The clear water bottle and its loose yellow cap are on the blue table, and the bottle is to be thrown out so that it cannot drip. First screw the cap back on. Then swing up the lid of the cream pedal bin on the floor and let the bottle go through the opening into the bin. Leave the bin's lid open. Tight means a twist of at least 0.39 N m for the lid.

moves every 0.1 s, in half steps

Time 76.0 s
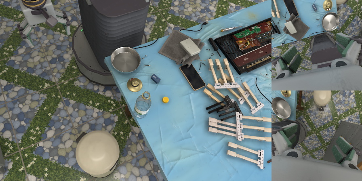C565 R443656367500600500411500455112e373624435 L537649421500600500410500456112e599610498

R500496503 L500498503
R500502503 L500502503
R501514504e503516497 L501514504e500518497
R503530503e504532499 L503530503e500536497
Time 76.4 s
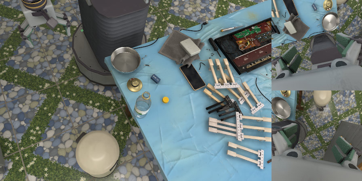C565 R443658367500600500411500455112e373625435 L537652421500600500410500456112e599611498

R501544501e503544497 L503544503e500548497
R500550503e500546497 L501552501e502548496
R500544503e500544497 L500546503e502546496
R501538504e503540497 L500540503e499544496
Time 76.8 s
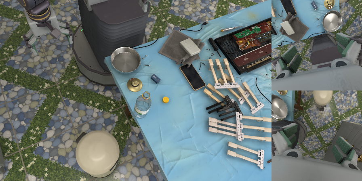C565 R443669367500600500411500455112e372635435 L537663421500600500410500456112e600621498

R501536504e503540497 L501536504e499542496
R500536503e503538497 L501536504e499542496
R501534501e503536497 L500536503e499540496
R500532503e504534499 L501534501e497538497
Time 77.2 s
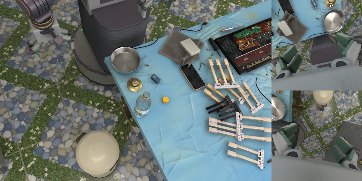C565 R443678367500600500411500455112e372643435 L537671421500600500410500456112e600629498

R500522503e507530499 L501522501e496536498
Re507516499 L501506504e496520498
hold
hold
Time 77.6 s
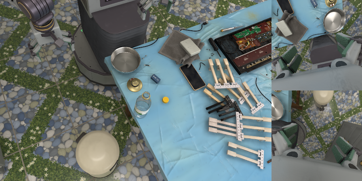C565 R443679367500600500411500455112e373648435 L537673421500600500410500456112e599634499

hold
hold
R500506500492500500500 L502506487493504501500
R499514499482502501497 L505512473484510504500
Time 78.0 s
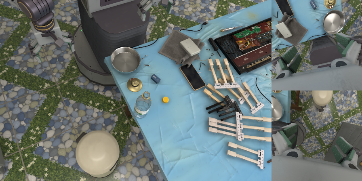C565 R443681367500600496411498455112e372648435 L537674419499600496409498458112e599634498

R497520497473502500500 L507518461477516505500
R499520496466502499500 L508522449473520506500
R499520493462502500500 L508524444470522503500e523522498
R500520492462502500497 L509526442467522503500e521522499
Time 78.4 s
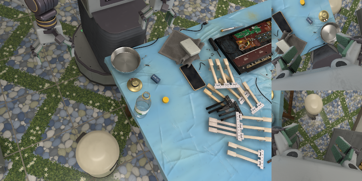C565 R442686365500596472410488458107e365656438 L539679408494597477404488473112e604638498

R500518492465502500500 L509526440467522503500e523524498
R503518492465502500500 L511530435469520502500
R505516490462502500500 L510530431467520500500
R505514490463502499496 L508530435467520500500
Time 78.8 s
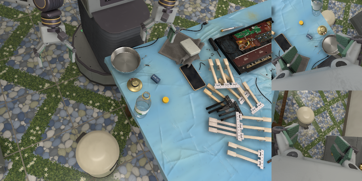C565 R443690362500585447409478464104e359669439 L541686393489590457402483491112e608644497

R503510492469502499500 L505524446472516499500
R503508494476502500500e495578474 L503518459476512498500e509514495
R504506496479500501500e504592463 L503516465479510498500e504512496
R506506495477500499500e514606460 L504516463479512498500e507516493
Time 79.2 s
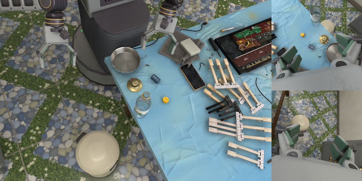C565 R444692361501573432409473470102e358688433 L541690384485582444401484503112e611648496

R507508493475502499500e520606465 L503518462477512496500
R507504493475502499495e516588479 L502518460475512496500
R509506492 L500518465477510496500
R509508489500502497500 L500514467477510496500
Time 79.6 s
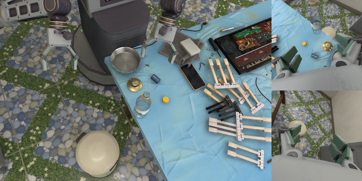C565 R446694358501564423408470474097e361705428 L541694375482572433402489514112e612651494

R510506488510502496500 L500514470477510496500
R510506488514500495496e480392532 L501514472480508496500
R507502490514500495500e492388532 L500512476485506498500
R510502490514500495500e500398527 L498508480486506499500
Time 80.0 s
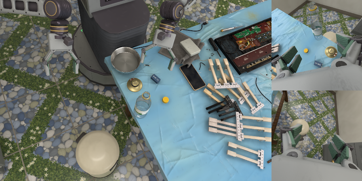C565 R448696355502571430407476472093e358685433 L541698368480563425402493521112e613654492

R513500491513500493500e509414519 L499508482487504498500
R514500492513500493500e512438508 L499508482487504498500
R513500491514500495496 L497510479486506499500
R519498482520500495500 L494518467480510502500
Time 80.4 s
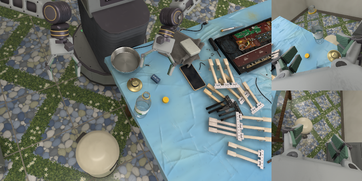C565 R451697353505578438406483471089e360670436 L540700363477556420403497525112e613657490

R528498477526500493500 L490526454476512503500
R536496472529502490497 L488530454474512505500
R540492466530502491500 L486526458476510506500
R544488465533502491496 L486520467479508503500e503558470
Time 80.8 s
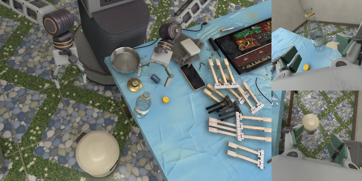C565 R458696345509590457405495470084e371654432 L538706353469541414406499534112e615667484

R550482462533502491500 L490514474483506502500e502548479
R551480461532500490500 L491510484489504502500
R545482466529500490500 L496502493494502503500
R536484475523502492497
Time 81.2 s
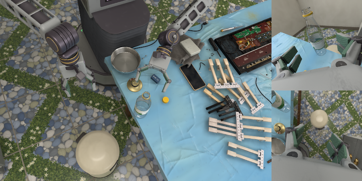C565 R468694337514597479405508471080e387645422 L536708350466534412407500536112e615674481

R526486484517502495500
R517488489511500498500
hold
hold
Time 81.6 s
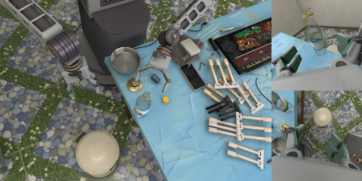C565 R471692335515598486405511472079e395644418 L536708350466534412407500536112e615674481

hold
hold
hold
R501496504 L501496504
R503494506
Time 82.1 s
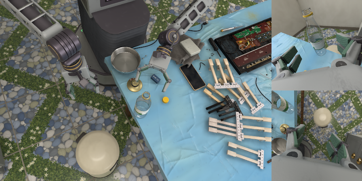C565 R471692335515598486405511472079e394644418 L536708350466534412407500536112e615674481

L501494504
hold
R500496503
hold
R491498511494502497500 L497498494
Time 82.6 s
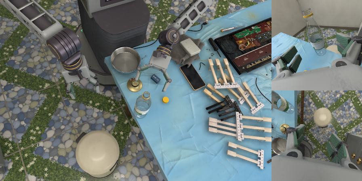C565 R471692335515598486405511472079e394644418 L536708350466534412407500536112e615674481

R481504523487502495500 L492498483499500499494
R467508536481502491500 L484502471499502499500
R461510544476502489500 L483504461
R460512548475504488500 L482508460499500501490
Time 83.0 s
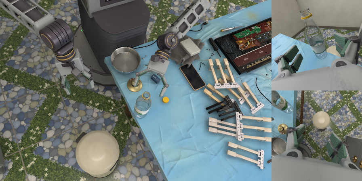C565 R465694342521594473405513472079e379650425 L533709344465534413407501537106e611674476

R467512544478504491500 L487508466
R472510537482502492500 L490510471
R473508536482502492500 L491506473
R473508533483502494500 L490508477500500500493
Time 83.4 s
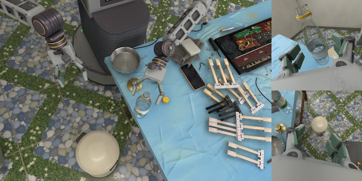C565 R459697350527587458405516472079e363667432 L531711337465534412407500537096e606677470

R479506527487502495500 L492504483
R485504522490500495500 L496502490
R486504521490500495500 L498502491
R486504521489500497500e501610486 L495502491e490506493
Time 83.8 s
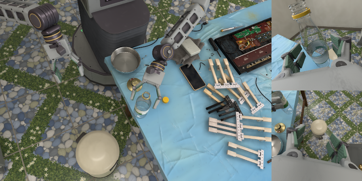C565 R455698355531581450406518470079e358691432 L529713333466534412407500537089e603677468

R485504522490502498500 L496500490e483496488
R482506522490502495500 L496500490500500500497e482492489
R481504526486502494500e511604509 L493500490e482498487
R478506526487502495500e508584520 L496502490e483502488
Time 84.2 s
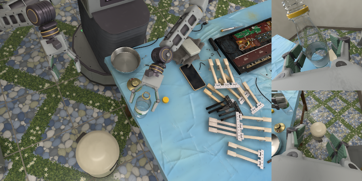C565 R451699359534575443407519470079e360715431 L528714330465534413407500537086e600677466

R485502516493502498500 L499500496e489502491
R495498507 Le495504494
hold
L501496501500500500470
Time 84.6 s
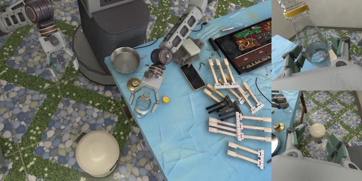C565 R449700361534572440406519470079e361720433 L528714329466534413407500537086e599677465

L500496503
hold
hold
hold
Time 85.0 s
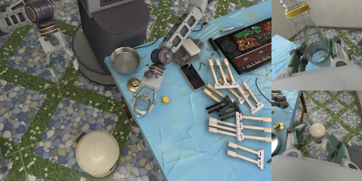C565 R449700361534573440406519470079e361720433 L528714329465534413407500537061e599677465

hold
R503500497500498497500 L500490503
R506506483500496492500 L503470506e493476501
R513514467501496483500 L507446513e495452513
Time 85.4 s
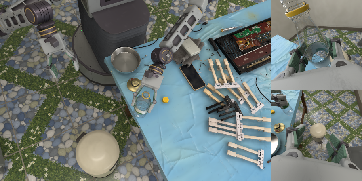C565 R450701359537572441407522469079e361722433 L528712329465534413407500537060e599675465

R518522448501494475500 L514428530499500499500e507438529
R522526436501490469500 L525426551497502497500e522436545
R524528432498490466500 L538452571496504493500e546460558
R525528433498490466500 L545478587495506491500e562484568
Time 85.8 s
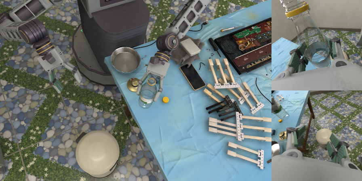C565 R454707346554563445416541464079e364729434 L533699339466534412407504538060e605664475

R527526435498490466500 L546494591495506491500
R529522440498490466500 L546498591495506491500
R532522446501490466500 L545500592496506490500
R537518455501490466500 L546498594496506490500
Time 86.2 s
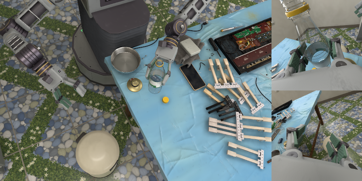C565 R460713333572548450431560459079e370737432 L542699358464532412409512541060e619665491

R541512462498490466500 L546498594496506490500
R545510469500492470500 L547498592495506491500e538494591
R549508476506496489500 L547500592495506491500
R553504484510498507500 L545500589495506491500
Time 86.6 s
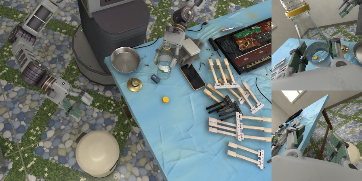C565 R470717325583535456446572457079e378743427 L552699378463531412412520544060e628665512

R554500494512500519500 L538498576496506493500
R552498501515500525500e535470443 L530498562497504494500
R553496508516502529500e559490440 L522500545497502494500
R560492515516502529500e577500439 L516500532499502496500
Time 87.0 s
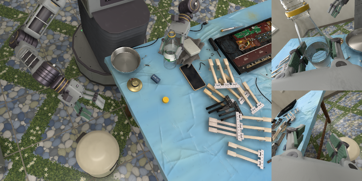C565 R482717325575552461435566464079e385737416 L559699391463530412414525545060e631666527

R556490519512502525500e560486447 L509498519
R545488519509500519500e538474459 L504496510
R525492512505500512500
hold
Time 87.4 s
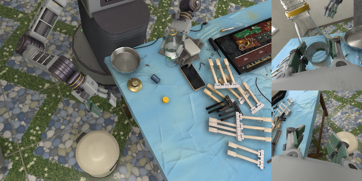C565 R491716328567565464425559468079e394734407 L560699393462531413415526546060e630665530

hold
R500496503
R501496501500500500497
R517496506504500504500
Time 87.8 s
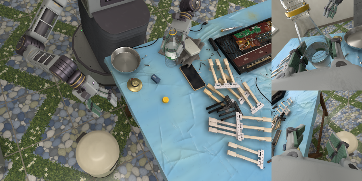C565 R492716328566566464425559469079e394734407 L560699393462531413415526546060e630665530

R536496513507500510493
R561496522511500517500
R581496526513502523496
R592494529515502525500
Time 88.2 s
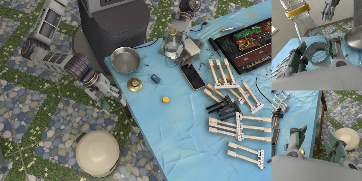C565 R504716331558575470419552473067e406730400 L560699393462531413415526546060e630665530

R594494531516502526496e608466457
R592494532516502526500e613462463
R594494531516502526496e613456472
R592494529513502526500e614450479
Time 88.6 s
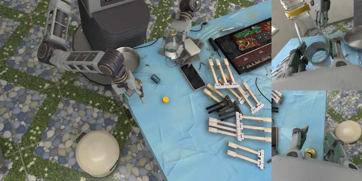C565 R524715338542588479410538480059e428721392 L560699393462531413415526546060e631665530

R592492529513502526497e615446489
R591496530515502525500e606432494
R591498530515502525496e599416501
R578502523512502522500e593424509
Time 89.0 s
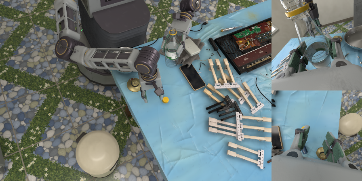C565 R544715344523597489404521484051e451706391 L560699393462531413415526546060e631665530

R564510519511502520500e594446519
R555518515512502519496e592458529
R549528512511502517500
R541538509508502517500
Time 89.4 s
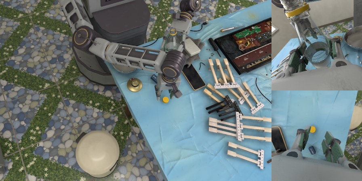C565 R557719347507600497401507486048e470696397 L560699393462531413415526546060e631665530

R525540507505502512500
R514530503504502507500
R503518500
hold
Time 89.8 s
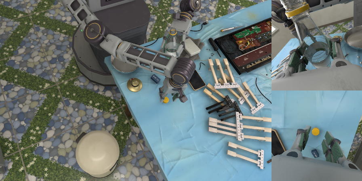C565 R561727348500600501401500488048e480694402 L560699393462531413415526546060e631665530

hold
hold
hold
hold
R497498503
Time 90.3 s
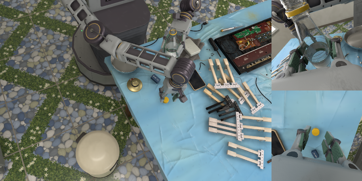C565 R561727348500600501401500488048e479694402 L560699393462531413415526546060e631665530

R494498503
hold
hold
hold
R500506503500500500497
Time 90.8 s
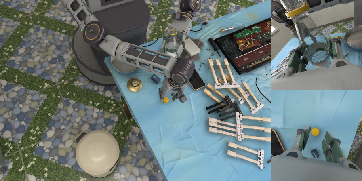C565 R561727348500600501401500488048e479694401 L560699393462531413415526546060e631665530

R501516504
R501526504499498501496
R498528504499498501497
R498528504
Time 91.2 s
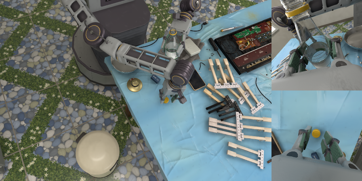C565 R562732349499600500401499487041e479697401 L560699393462531413415526546060e631665530

R498524504
R497518503
R497512500
R497508500
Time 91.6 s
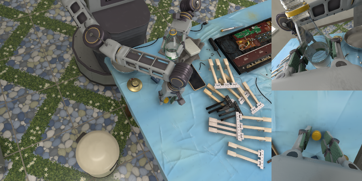C565 R562737349499600500401499487042e478700401 L560699393462531413415526546060e631665530

R497506503
hold
hold
hold
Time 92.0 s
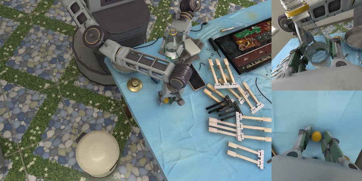C565 R562738349499600500401499487042e478700401 L560699393462531413415526546060e631665530

R497496503499500499481
hold
R497498500
hold
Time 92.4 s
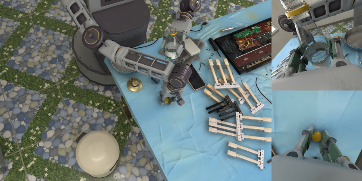C565 R562738349500600500401500487029e477701401 L560699393462531413415526546060e631665530

hold
hold
R497484503
R497460503
R497428506 L499496501
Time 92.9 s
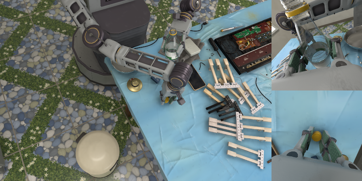C565 R562735349500600500401500487029e478699401 L560699393462531413415526546060e631665530

R495404513500496497500
R493390522499488496500
R492390529496482496500
R490392536495480494500
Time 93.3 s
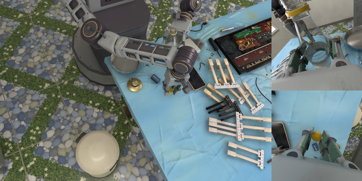C565 R561714352502600498402502479029e477689400 L560699393462531413415526546060e631665530

R490392539495478494500e476444498
R489392538495478494500e473424500
R489390538495478494500e474416507
R490392539495478491500e474418510
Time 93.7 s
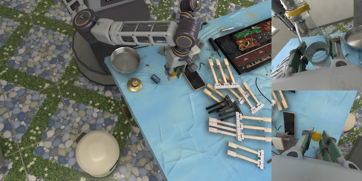C565 R560691360507600494407505464029e470675400 L560699393462531413415526546060e630665530

R491396544495478491500e474420516
R489400553493478493500e474424519
R489408565492478494500e472432520
R490418577492476494500e467444517
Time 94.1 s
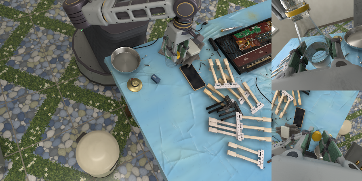C565 R558670372514599490414507449029e463658403 L560699393462531413415526546060e630665530

R489434589492474494500e466452513
R491452590492476494500e466460510
R491470585493480495500e473476506
R495484568494484497500
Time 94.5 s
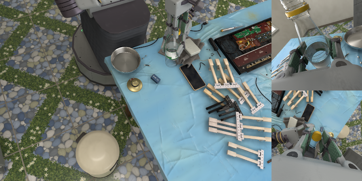C565 R556660390520597486425506434029e455650405 L560699393462531413415526546060e631665530

R497492549496488498500
R497496530
R497498514
hold
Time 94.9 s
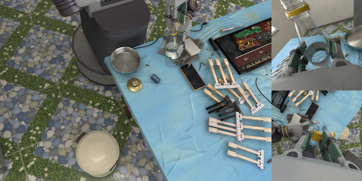C565 R556659397521597485429505430029e453649405 L560699393462531413415526546060e630665530

hold
hold
R497506506
R497516511
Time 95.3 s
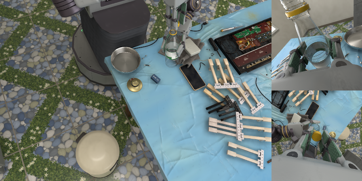C565 R556661398521597485428505430029e453649405 L560699393462531413415526546060e630665530

R498526515
R499532517
R501532513
R501528507
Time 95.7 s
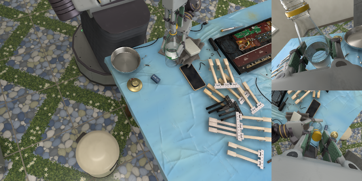C565 R556667401521597485428505430029e452652403 L560699393462531413415526546060e630665530

R501522501
R501516499
R499510499
R499506499
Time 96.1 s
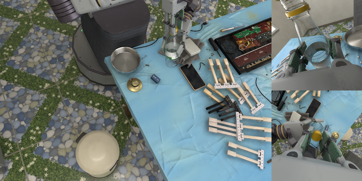C565 R557671400521597486428505430029e452654402 L560699393462531413415526546060e631665530

hold
R499502501
R499502501
hold
hold
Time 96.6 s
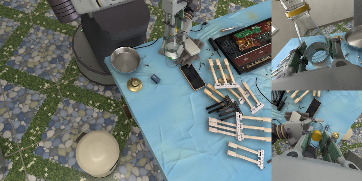C565 R557671400521597486428505430029e452654402 L560699393462531413415526546060e631665530

R496498501
R496496501
R496496501
R496498501
R497502500
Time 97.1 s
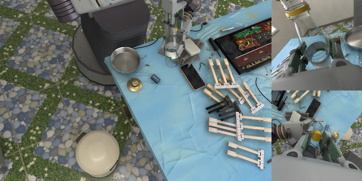C565 R557670400521597486428505430029e451654402 L560699393462531413415526546060e630665530

R497506500
R499508499
R499510499
hold
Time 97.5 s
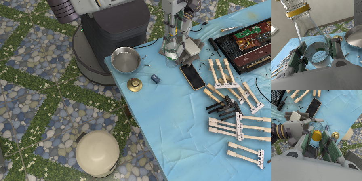C565 R557671400521597486429506430029e451654401 L560700393462531413415526546060e631665530

hold
hold
R497500500
R496492501
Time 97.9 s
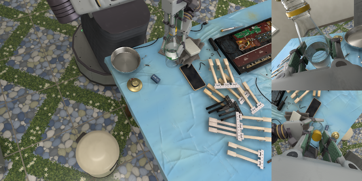C565 R557671400521597486428506430029e451654402 L560699393462531413415526546060e631665530

R494490503499500499500
R494492503
hold
R499496501
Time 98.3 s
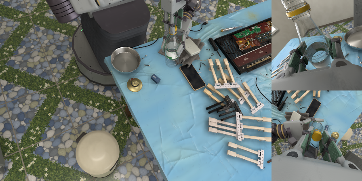C565 R556670401522596485429506430029e451654402 L560699393462531413415526546060e630665530

R500500500
R500504500
R499506499
R497504500
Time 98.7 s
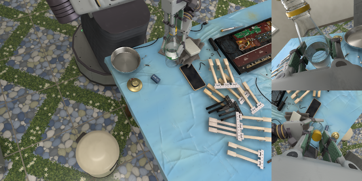C565 R557671400522596485429506430029e451654401 L560699393462531413415526546060e631665530

R497504500
hold
hold
R499498501
R497496503
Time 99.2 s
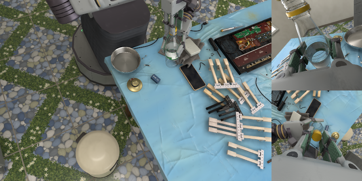C565 R557671400522596486429506430029e451654401 L560699393462531413415526546060e631665530

R497496503
hold
R496496501
R497498503
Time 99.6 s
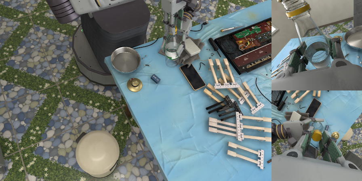C565 R556671401522596485429506430029e451654401 L560699393462531413415526546060e630665530

hold
R499500501
R497502500
R497502500
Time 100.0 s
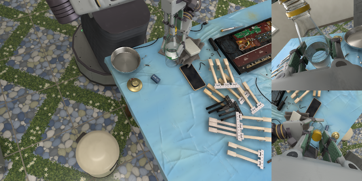C565 R557672401522596485429506430029e451654401 L560699393462531413415526546060e630665530

hold
hold
R499498501500500500490
R499500501
R497502500
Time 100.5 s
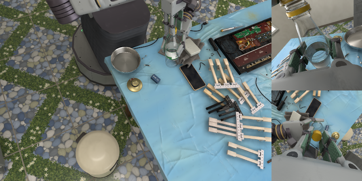C565 R557672401522597485429506430029e451654401 L560699393462531413415526546060e630665530

R497502500
R499502501
R500504500
hold
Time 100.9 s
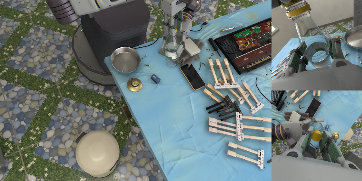C565 R557673401522596485428505430029e451655401 L560699393462531413415526546060e631665530

hold
R499502501501504499500
R499502501506522497500
R499502501510544493500
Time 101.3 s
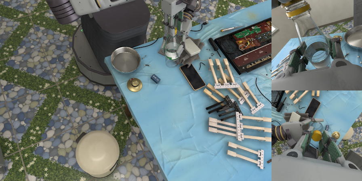C565 R557673400521597485424507435029e451654401 L560699393462531413415525546060e631665530

R499502501513554491500
R499502501513556491500
R499502501513556491500
R499502501513556491500
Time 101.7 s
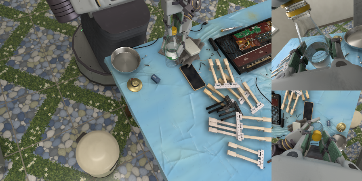C565 R557672401521596485406516471029e451653402 L560699393462531413415526546060e631665530

R499502501513554491500
R499502501513556491500
R499504501513556491500
R499504501513556491500
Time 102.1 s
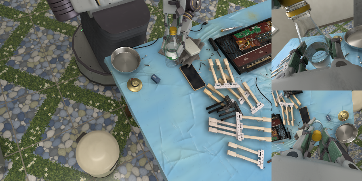C565 R557673401521597485403523512029e450652402 L560699393462531413415526546060e631665530

R499502501513554491500
R499502501513554491500
R500502500513556491500
R501502501513556491500
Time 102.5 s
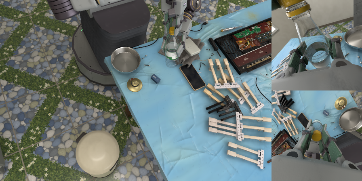C565 R557673401521597485418526551029e450651403 L560699393462531413415526546060e631665530

R501502501513556491500
R499502501513556491500
R499502501513556491500
R499502501512556489500
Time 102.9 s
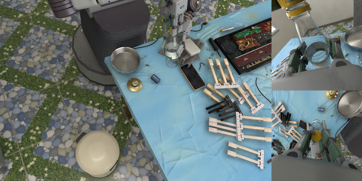C565 R557673401521597485447524581029e450650404 L560699393462531413415525546060e631665530

R500502500513554491500
R500502500513556491500
R500502500513556491500
R499500501510556490500
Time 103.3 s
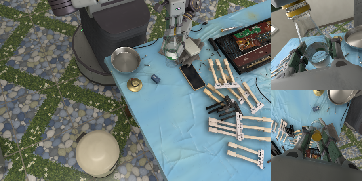C565 R557673401520597485485518597029e449649404 L560699393462531413415525546060e631665530

R500500500510556490500
R500502500513556491500
R500502500513556491500
R500502500512556489500
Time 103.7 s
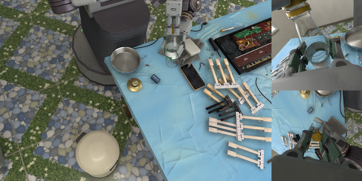C565 R557673400520597486526509596029e449647405 L561699393462531413415525546060e631665530

R499500501510554490500
R500502500513554491500
R500502500513556491500
R499502499513556491500
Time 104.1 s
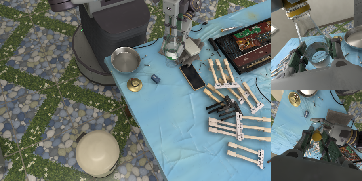C565 R557673400520597486562498579029e449646406 L561699393462531413415525546060e630665530

R500500500510556490500
R500500500510556490500
R500502500513556491500
R499502499513556491500
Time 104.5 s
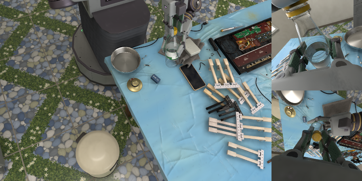C565 R557673401520597486587488547029e448644407 L561699393462531413415525546060e630665530

R499502499512556489500
R497500500510556490500
R497500500512554492500
R499502499513554491500
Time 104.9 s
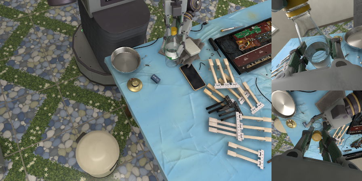C565 R557673400521597486598480508029e447643408 L560699393462531413415525546060e630664530

R499502499513556491500
R499502499512556492500
R500502500512556492500
R500502500513556491500
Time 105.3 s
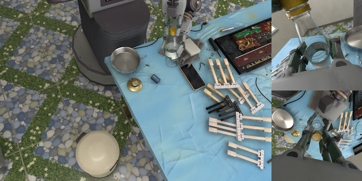C565 R557673400521597486591476467029e447641410 L560699393462531413415525546060e630664530

R497502500513556491500
R497500500512556489500
R499500499510550490500
R499502499510542493500 L499494501499498499500
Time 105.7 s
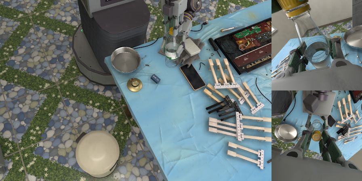C565 R557673400521597486572475435028e446639411 L560699393461531414416525547061e630663530

R499502499506526495500
hold
hold
R499500499500506500500
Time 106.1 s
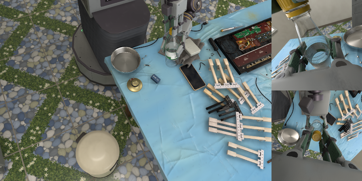C565 R557673400522597487565475428028e445639411 L560699393460531414416525548061e630662530

hold
hold
R499502499500506500521
hold
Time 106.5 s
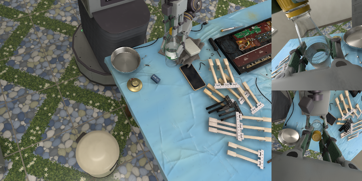C565 R557673400521597487565476428031e446639411 L560699393460531414416525548061e630663530

hold
hold
R497492500
R491472502
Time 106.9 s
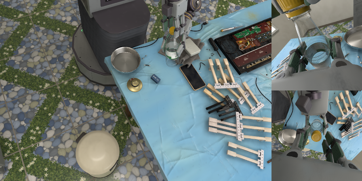C565 R557674400521597486563476426050e446639411 L560699393462531413415526546061e630664530

R481454504499498499500
R457458483497492497500
R434478458497484497497
R422508436496480498500
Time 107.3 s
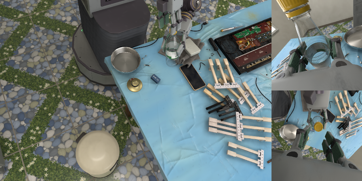C565 R549667396523596486567474431050e438639410 L560699394462531413415526546061e630664530

R422528428496480498500
R425536428494480497500 L499498501
R425534431493480498496e427540480
R423534432493480498500e430538486
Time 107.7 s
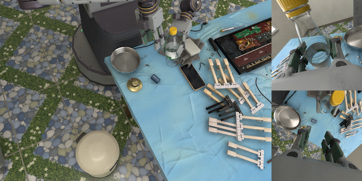C565 R534674380527595486576470443046e422647405 L560699393462531413415526546061e630664530

R425534431493480498500
R425536428493480498500
R425536428493480498500
R424534429492480497500
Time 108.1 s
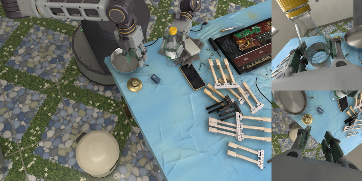C565 R518682364531594486583465457046e407656403 L560699393462531413415526546061e630664530

R425534431492480497497
R425534431492480500500
R425534431492480500500e459534505
R426536429492480497500e464530506
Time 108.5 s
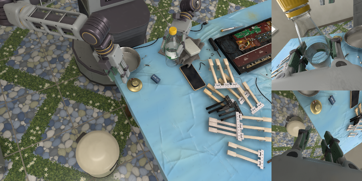C565 R502690349535592485588462472043e396665403 L560699393462531413415526546061e630664530

R426534429492480497500
R426538432490480498500
R426544435490480498497
R427552439490480498500
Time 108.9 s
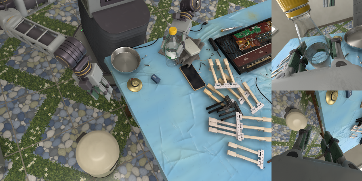C565 R487699334540591486590459488040e389673405 L560699393462531413415526546061e630664530

R431556444489480497500
R436562448487478498500
R435570454486478497500
R441578462483476494500
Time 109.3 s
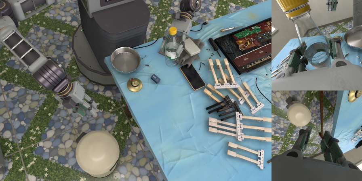C565 R473713322544588485590456506040e383681406 L560699393462531413415526546061e630664530

R445582467479472492497e470534517
R451588474476472492500
R457592483476472492500
R462598491476474492500
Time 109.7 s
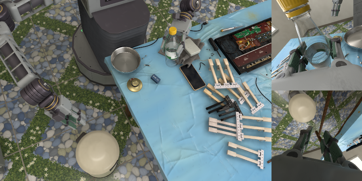C565 R462733315553583482583454531037e376689411 L560699393462531413415526546061e630664530

R463598496476474492500
R469600502478476493500
R470600503478478493497
R473600506476478495500
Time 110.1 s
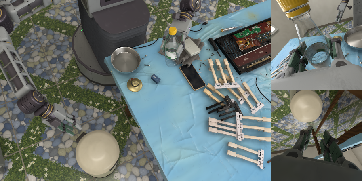C565 R455755315561576479573456553035e371696415 L560699393462531413415526546061e630664530

R470600506475478493500
R473596509475478493500
R470594509476480495500
R471590510476482495500e504524499
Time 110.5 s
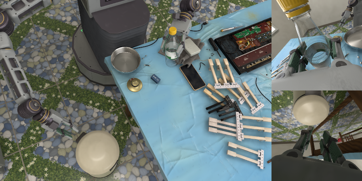C565 R449777316569569477561463570034e370702416 L560699393462531413415526546061e630664530

R470588512476484495497e507526496
R470588514477486496500
R470590514477486496500
R468590516476486498500
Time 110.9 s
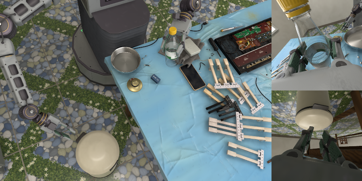C565 R442797318574562474551473582031e371709416 L560699393462531413415526546061e630664530

R467590517475486496500
R465590518475488496500
R465594521475488496500
R467590520475488496497
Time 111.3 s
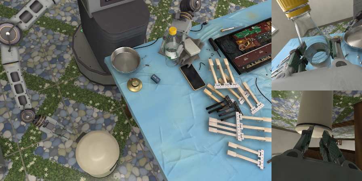C565 R435817322579554471542487590031e375721416 L560699393462531413415526546061e630664530

R471580519477488496500
R477562516482492498500
R483544511486496499500
R490526507492498500500
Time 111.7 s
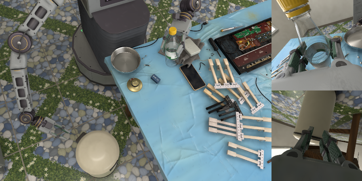C565 R429832325582548469536498593031e382735416 L560699393462531413415526546061e630664530

R496508504496498501500
hold
hold
R501496501
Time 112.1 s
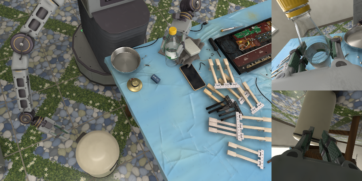C565 R429834325582548469536500593028e383736416 L560699393462531413415526546061e630664530

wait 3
R501496501
R503494500
R504494499
hold
hold
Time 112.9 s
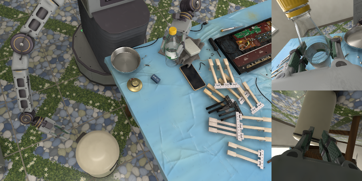C565 R429834325582548469536500593028e384736416 L560699393462531413415526546061e630664530

hold
R513502502500500500494
R525506501500502500482e513506491
R541512500
R548514499499502499490
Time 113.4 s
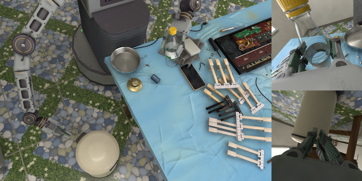C565 R434836325582548468536500593009e385737415 L560699393462531413415526546061e630664530

R554514496
R553508489
R543500488
R532494490
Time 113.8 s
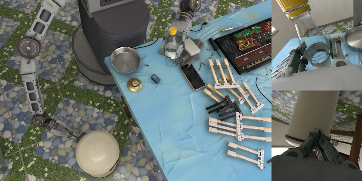C565 R445838323582547468537500593003e391740414 L560699393462531413415526546061e630664530

R514486495
R504474502
R500458503500502500500
R501444501
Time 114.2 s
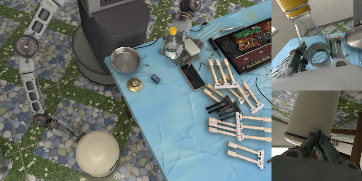C565 R446834322582547467537500593003e387737414 L560699393462531413415526546061e630664530

R507428496
R512418492500500500500
R516412488e472444496
R522410485501502501500
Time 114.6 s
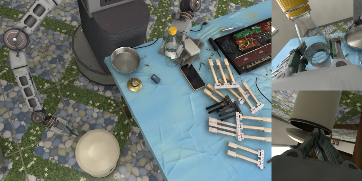C565 R448818321581548467538500593003e379726414 L560699393462531413415526546061e630664530

R526412481
R529416478
R534418474500500500500
R536420472500502500500
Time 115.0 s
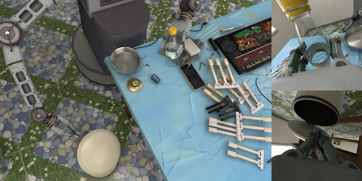C565 R455801316580549466539500592003e376717414 L560699393462531413415526546061e630664530

R542424469
R544428468500502500500
R548432464
R551436461
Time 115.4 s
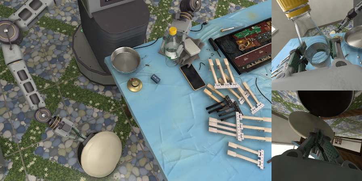C565 R464787309580549465540500592003e378712410 L560699393462531413415526546061e630664530

R555442460499502501500
R558446457e545482464
R561452454500502500500
R564456452500502500500
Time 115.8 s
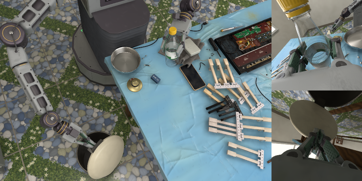C565 R476776299579549464541500591003e387709403 L560699393462531413415526546061e630664530

R564466452
R564470452500502503500
R561476454
R557482458
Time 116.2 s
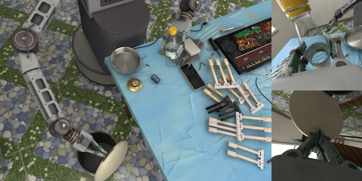C565 R490770289578551464542500591003e402708396 L560699393462531413415526546061e630664530

R547490465500502500500
R539492472
R529494478
R519492488499502501500 L497498500
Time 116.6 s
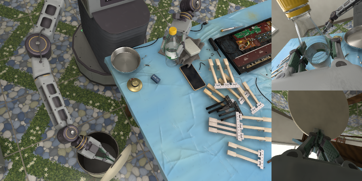C565 R499769282578551464542499591003e415710392 L560699393462531413415526546061e630664530

R494478503500504503500 L486498485501502501500
R471458516504504504500 L470498468503502503500
R449436525507504507500 L450498449503504503500
R442420535510506510506 L437502435504506504500
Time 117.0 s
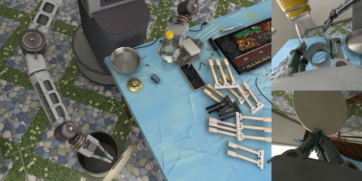C565 R494762284575554463545499589003e407703393 L554699386460532414416524548061e629663521

R442410540510506510500 L435502430505506506500
R450406546511506512507e438444527 L435500430504506507500e461486402
R461404547511504512500 L436498431503506506500
R470400547510506510506 L439500431503504506500
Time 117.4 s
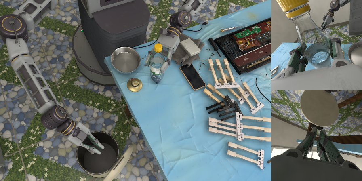C565 R484743292569563463549497587012e392690399 L540700371454533418417518553061e621659500

R476400547510506510500 L439498431504504507500
R477398549511506512505 L438500430505506506500
R477402549511506512500 L439498431504506504500
R477404549510506510505 L442496434503504506500
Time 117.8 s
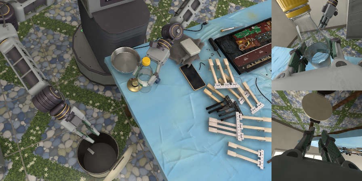C565 R478723302562570464554495584023e384680406 L527701355449534421419512558061e606653484

R478406547510504510500 L443496436503504506500
R481406547510504510500e491464517 L443496436503504506500e395472439
R481404547508506512506 L442496434503504506500e399490441
R483398549508508512500 L442498431505504506500e405512438
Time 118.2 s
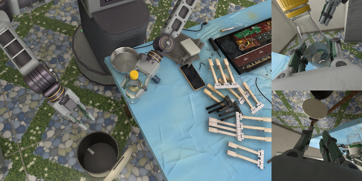C565 R473704311555576466558495581035e380673410 L514702341444534424421506561061e586648471

R490396551509508513506 L443498436504504504500
R501396551509508513500 L448498441503504506500
R518398552511508515509 L458496454501504504500
R536402551511510515500 L473494471500502503500e457528471
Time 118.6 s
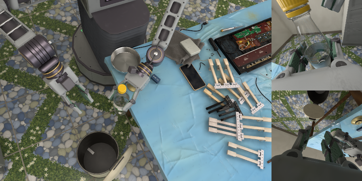C565 R472683321545583468564495577049e382665412 L502702328440535428423501564061e569652461

R558410548509510516511 L486494485e480524481
R573420541509510516500e581426488 L497494494e490516490
R581436534508508514509 L501496501500500500500
R575452526505508512500
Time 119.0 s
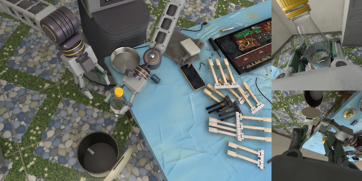C565 R486667329533589470570498572067e397651411 L501702325440534428423501564061e567654459

R562470517502506509503 L500498503
R546480512503504506500
R527488508
R513492505
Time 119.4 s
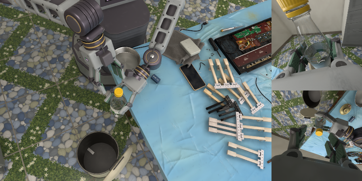C565 R496663332528592472572500569070e408645410 L500702325440534428423501564061e567654459

hold
hold
hold
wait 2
R500498506
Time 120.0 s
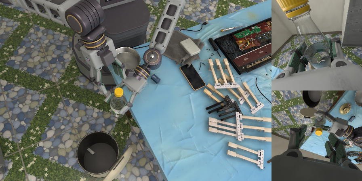C565 R497663332528592471572499569070e408645409 L501702325440534428423501564061e567654459

hold
hold
hold
R507508502500500500495
R514522498499502501488
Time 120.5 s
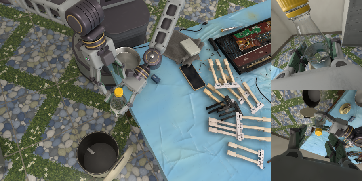C565 R497664332528592471572499569069e408646409 L501702325440534428423501564061e567654459

R520536495
R523544495499500501494
R521542494500500500500e512508489
R516536494500500500497
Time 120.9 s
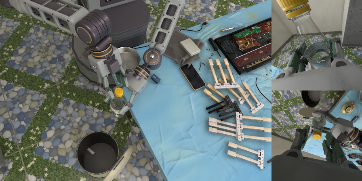C565 R501673330527592471573500569052e409647408 L501702325440534428423501564061e567654459

R512526495
R507520496
R506512497
R504508499
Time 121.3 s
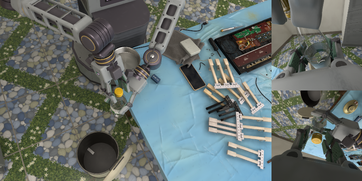C565 R503678329527592471572500569049e410649406 L500702325440534428423501564061e567654459

hold
hold
R501496504500500500476
hold
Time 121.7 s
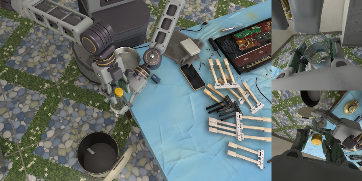C565 R504679328527592471572500569045e410649406 L501702325440534428423501564061e567654459

hold
hold
hold
R500496503500500500494
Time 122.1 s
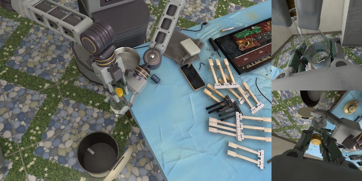C565 R504679328527592471572500569030e410649406 L501702325440534428423501564061e567654459

hold
hold
L501496504500500500540
L501496504500500500540
L501496504499500501540
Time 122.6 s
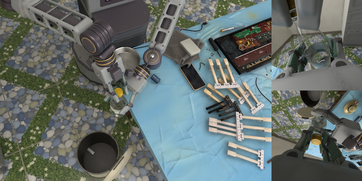C565 R503679328527592471572500569030e410649406 L501702325440535428423501564074e566654459

L501496501499500501539
hold
hold
R492496494500502500500 L505494512
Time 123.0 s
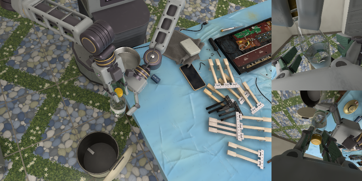C565 R503679328527592471572500569030e410649406 L501702325440534428423501564112e567654459

R477496475500504500500 L516488523
R457498453500508500500 L530480535
R440502435500510500500 L541474547501500501500
R431512425499512501500 L547470554
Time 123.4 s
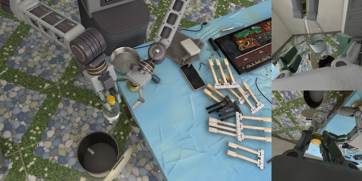C565 R495680319526592471576499565030e410651405 L506699332440534428423500564112e575650464

R428524425499514501500e509520486 L547470557
R437544435499516501500e505522487 L543472553
R450568449499516501500e498528486 L538474547
R467588468499514501500e489532485 L531480537
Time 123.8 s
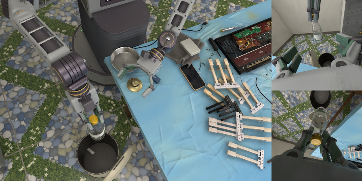C565 R482690304522592468582500557030e409656402 L515693342440534428423500564112e585644474

R484600485500514500500e483534488 L522486526
R493604495500512500500e485534490 L512490516
R499606501500512500500e488540487 L505494509
R500606503500512500500e489546485
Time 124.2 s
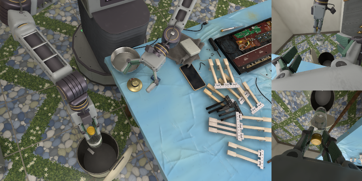C565 R480713301519592466587500549030e405663400 L518692346440534428423500564112e588641478

R500606503499512499500
R500604503499512499500
R501602504500512500500e503542486
R500604503499512501500e506548483
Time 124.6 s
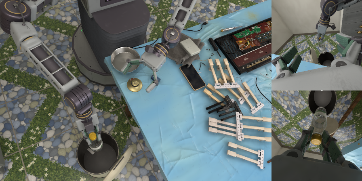C565 R480736302516592464591500541030e403672398 L518692346440534428423500564112e588641478

R499606501497512500500
R500604503499510499500
R500602503500508500500
R501604501
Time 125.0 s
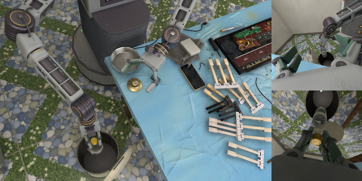C565 R480759301513592463594500534030e405680395 L518692346440534428423500564112e588641478

R500604503e519556485
R499604501
R499604501
R501602501
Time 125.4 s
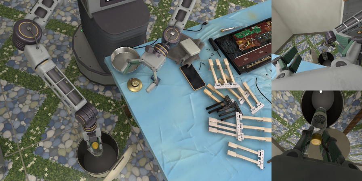C565 R480783301513592463594500533030e409691392 L518692346440534428423500564112e587642478

R500604503
R500604503
R499604501
R500602500497500500500
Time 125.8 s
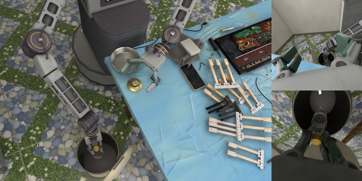C565 R479807301513592463594500533030e416703391 L518692346440534428423500564112e588641478

R500602500
R501602501
R501604501
R500596500
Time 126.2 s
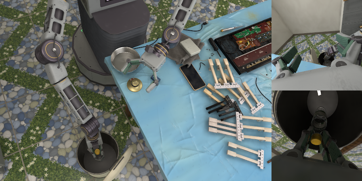C565 R480830301513592463594500533030e425719392 L518692346440534428423500564112e588641478

R500582500
R501560501
R500542503499500501500
R499520501499500501532
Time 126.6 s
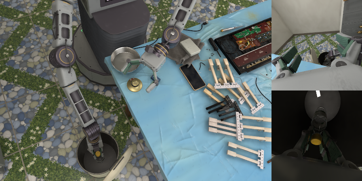C565 R480846301513592463594500533030e436733397 L518692346440534428423500564112e587641478

R500504503
hold
hold
hold
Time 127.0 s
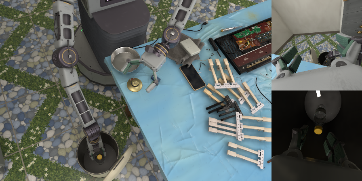C565 R480847301513592462594500533062e437734397 L518692346440534428423500564112e587641478

hold
R500482506
R500462508
R497438511500500500505e458438476
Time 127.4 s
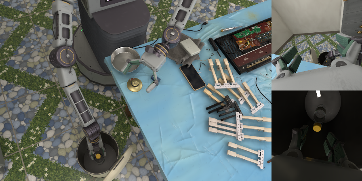C565 R480844302513592462594500533062e434730396 L518692346440534428423500564112e587642478

R495424513
R495416515500500500508
R495410518
R495404518501500499503
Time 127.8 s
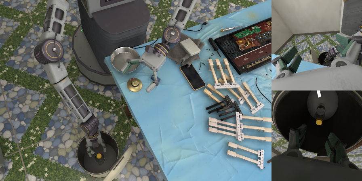C565 R479828304513591462594500533070e422713391 L518692346440534428423500564112e588641478

R495398518
R497396517501500501503
R497398517
R497402517
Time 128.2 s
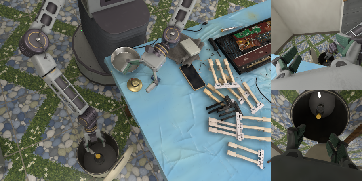C565 R477807307513591462594501533076e410700392 L518692346440534428423500564112e588641478

R497418514501500499500
R500438511
R500466506
R501486501501500501503
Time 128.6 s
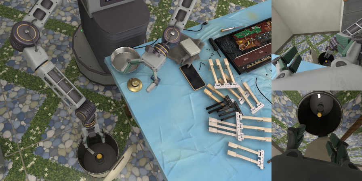C565 R477794310513592462594500533076e404694394 L518692346440534428423500564112e588641478

hold
hold
hold
hold
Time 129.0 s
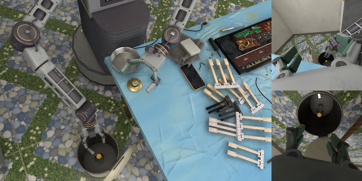C565 R477794309513592463594500533079e405694394 L518692346440534428423500564112e588641478

hold
hold
hold
hold
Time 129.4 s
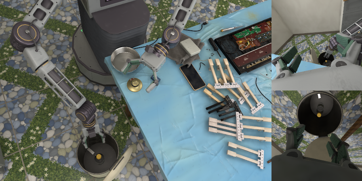C565 R477794309513592463594500533079e405694394 L518692346440534428423500564112e588641478

hold
hold
hold
hold
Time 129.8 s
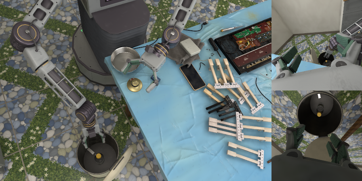C565 R477794309513592463594500533079e405694394 L518692346440534428423500564112e588641478

hold
hold
hold
hold
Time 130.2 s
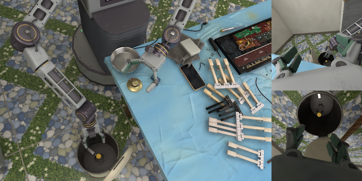C565 R477794309513592463594500533079e405694394 L518692346440534428423500564112e588641478

hold
hold
hold
hold
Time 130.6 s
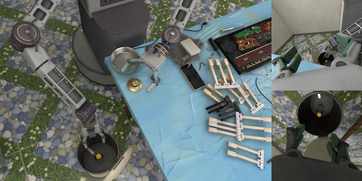C565 R477794309513592463594500533079e405694394 L518692346440534428423500564112e588641478

hold
hold
hold
hold
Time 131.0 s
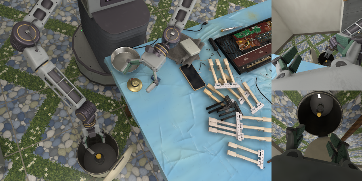C565 R477794309513592463594500533079e405694394 L518692346440534428423500564112e588641478

hold
hold
hold
hold
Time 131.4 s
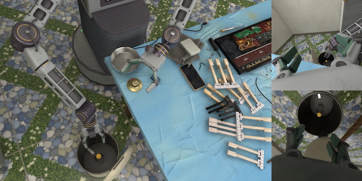C565 R477794309513592463594500533079e405694394 L518692346440534428423500564112e588641478

done
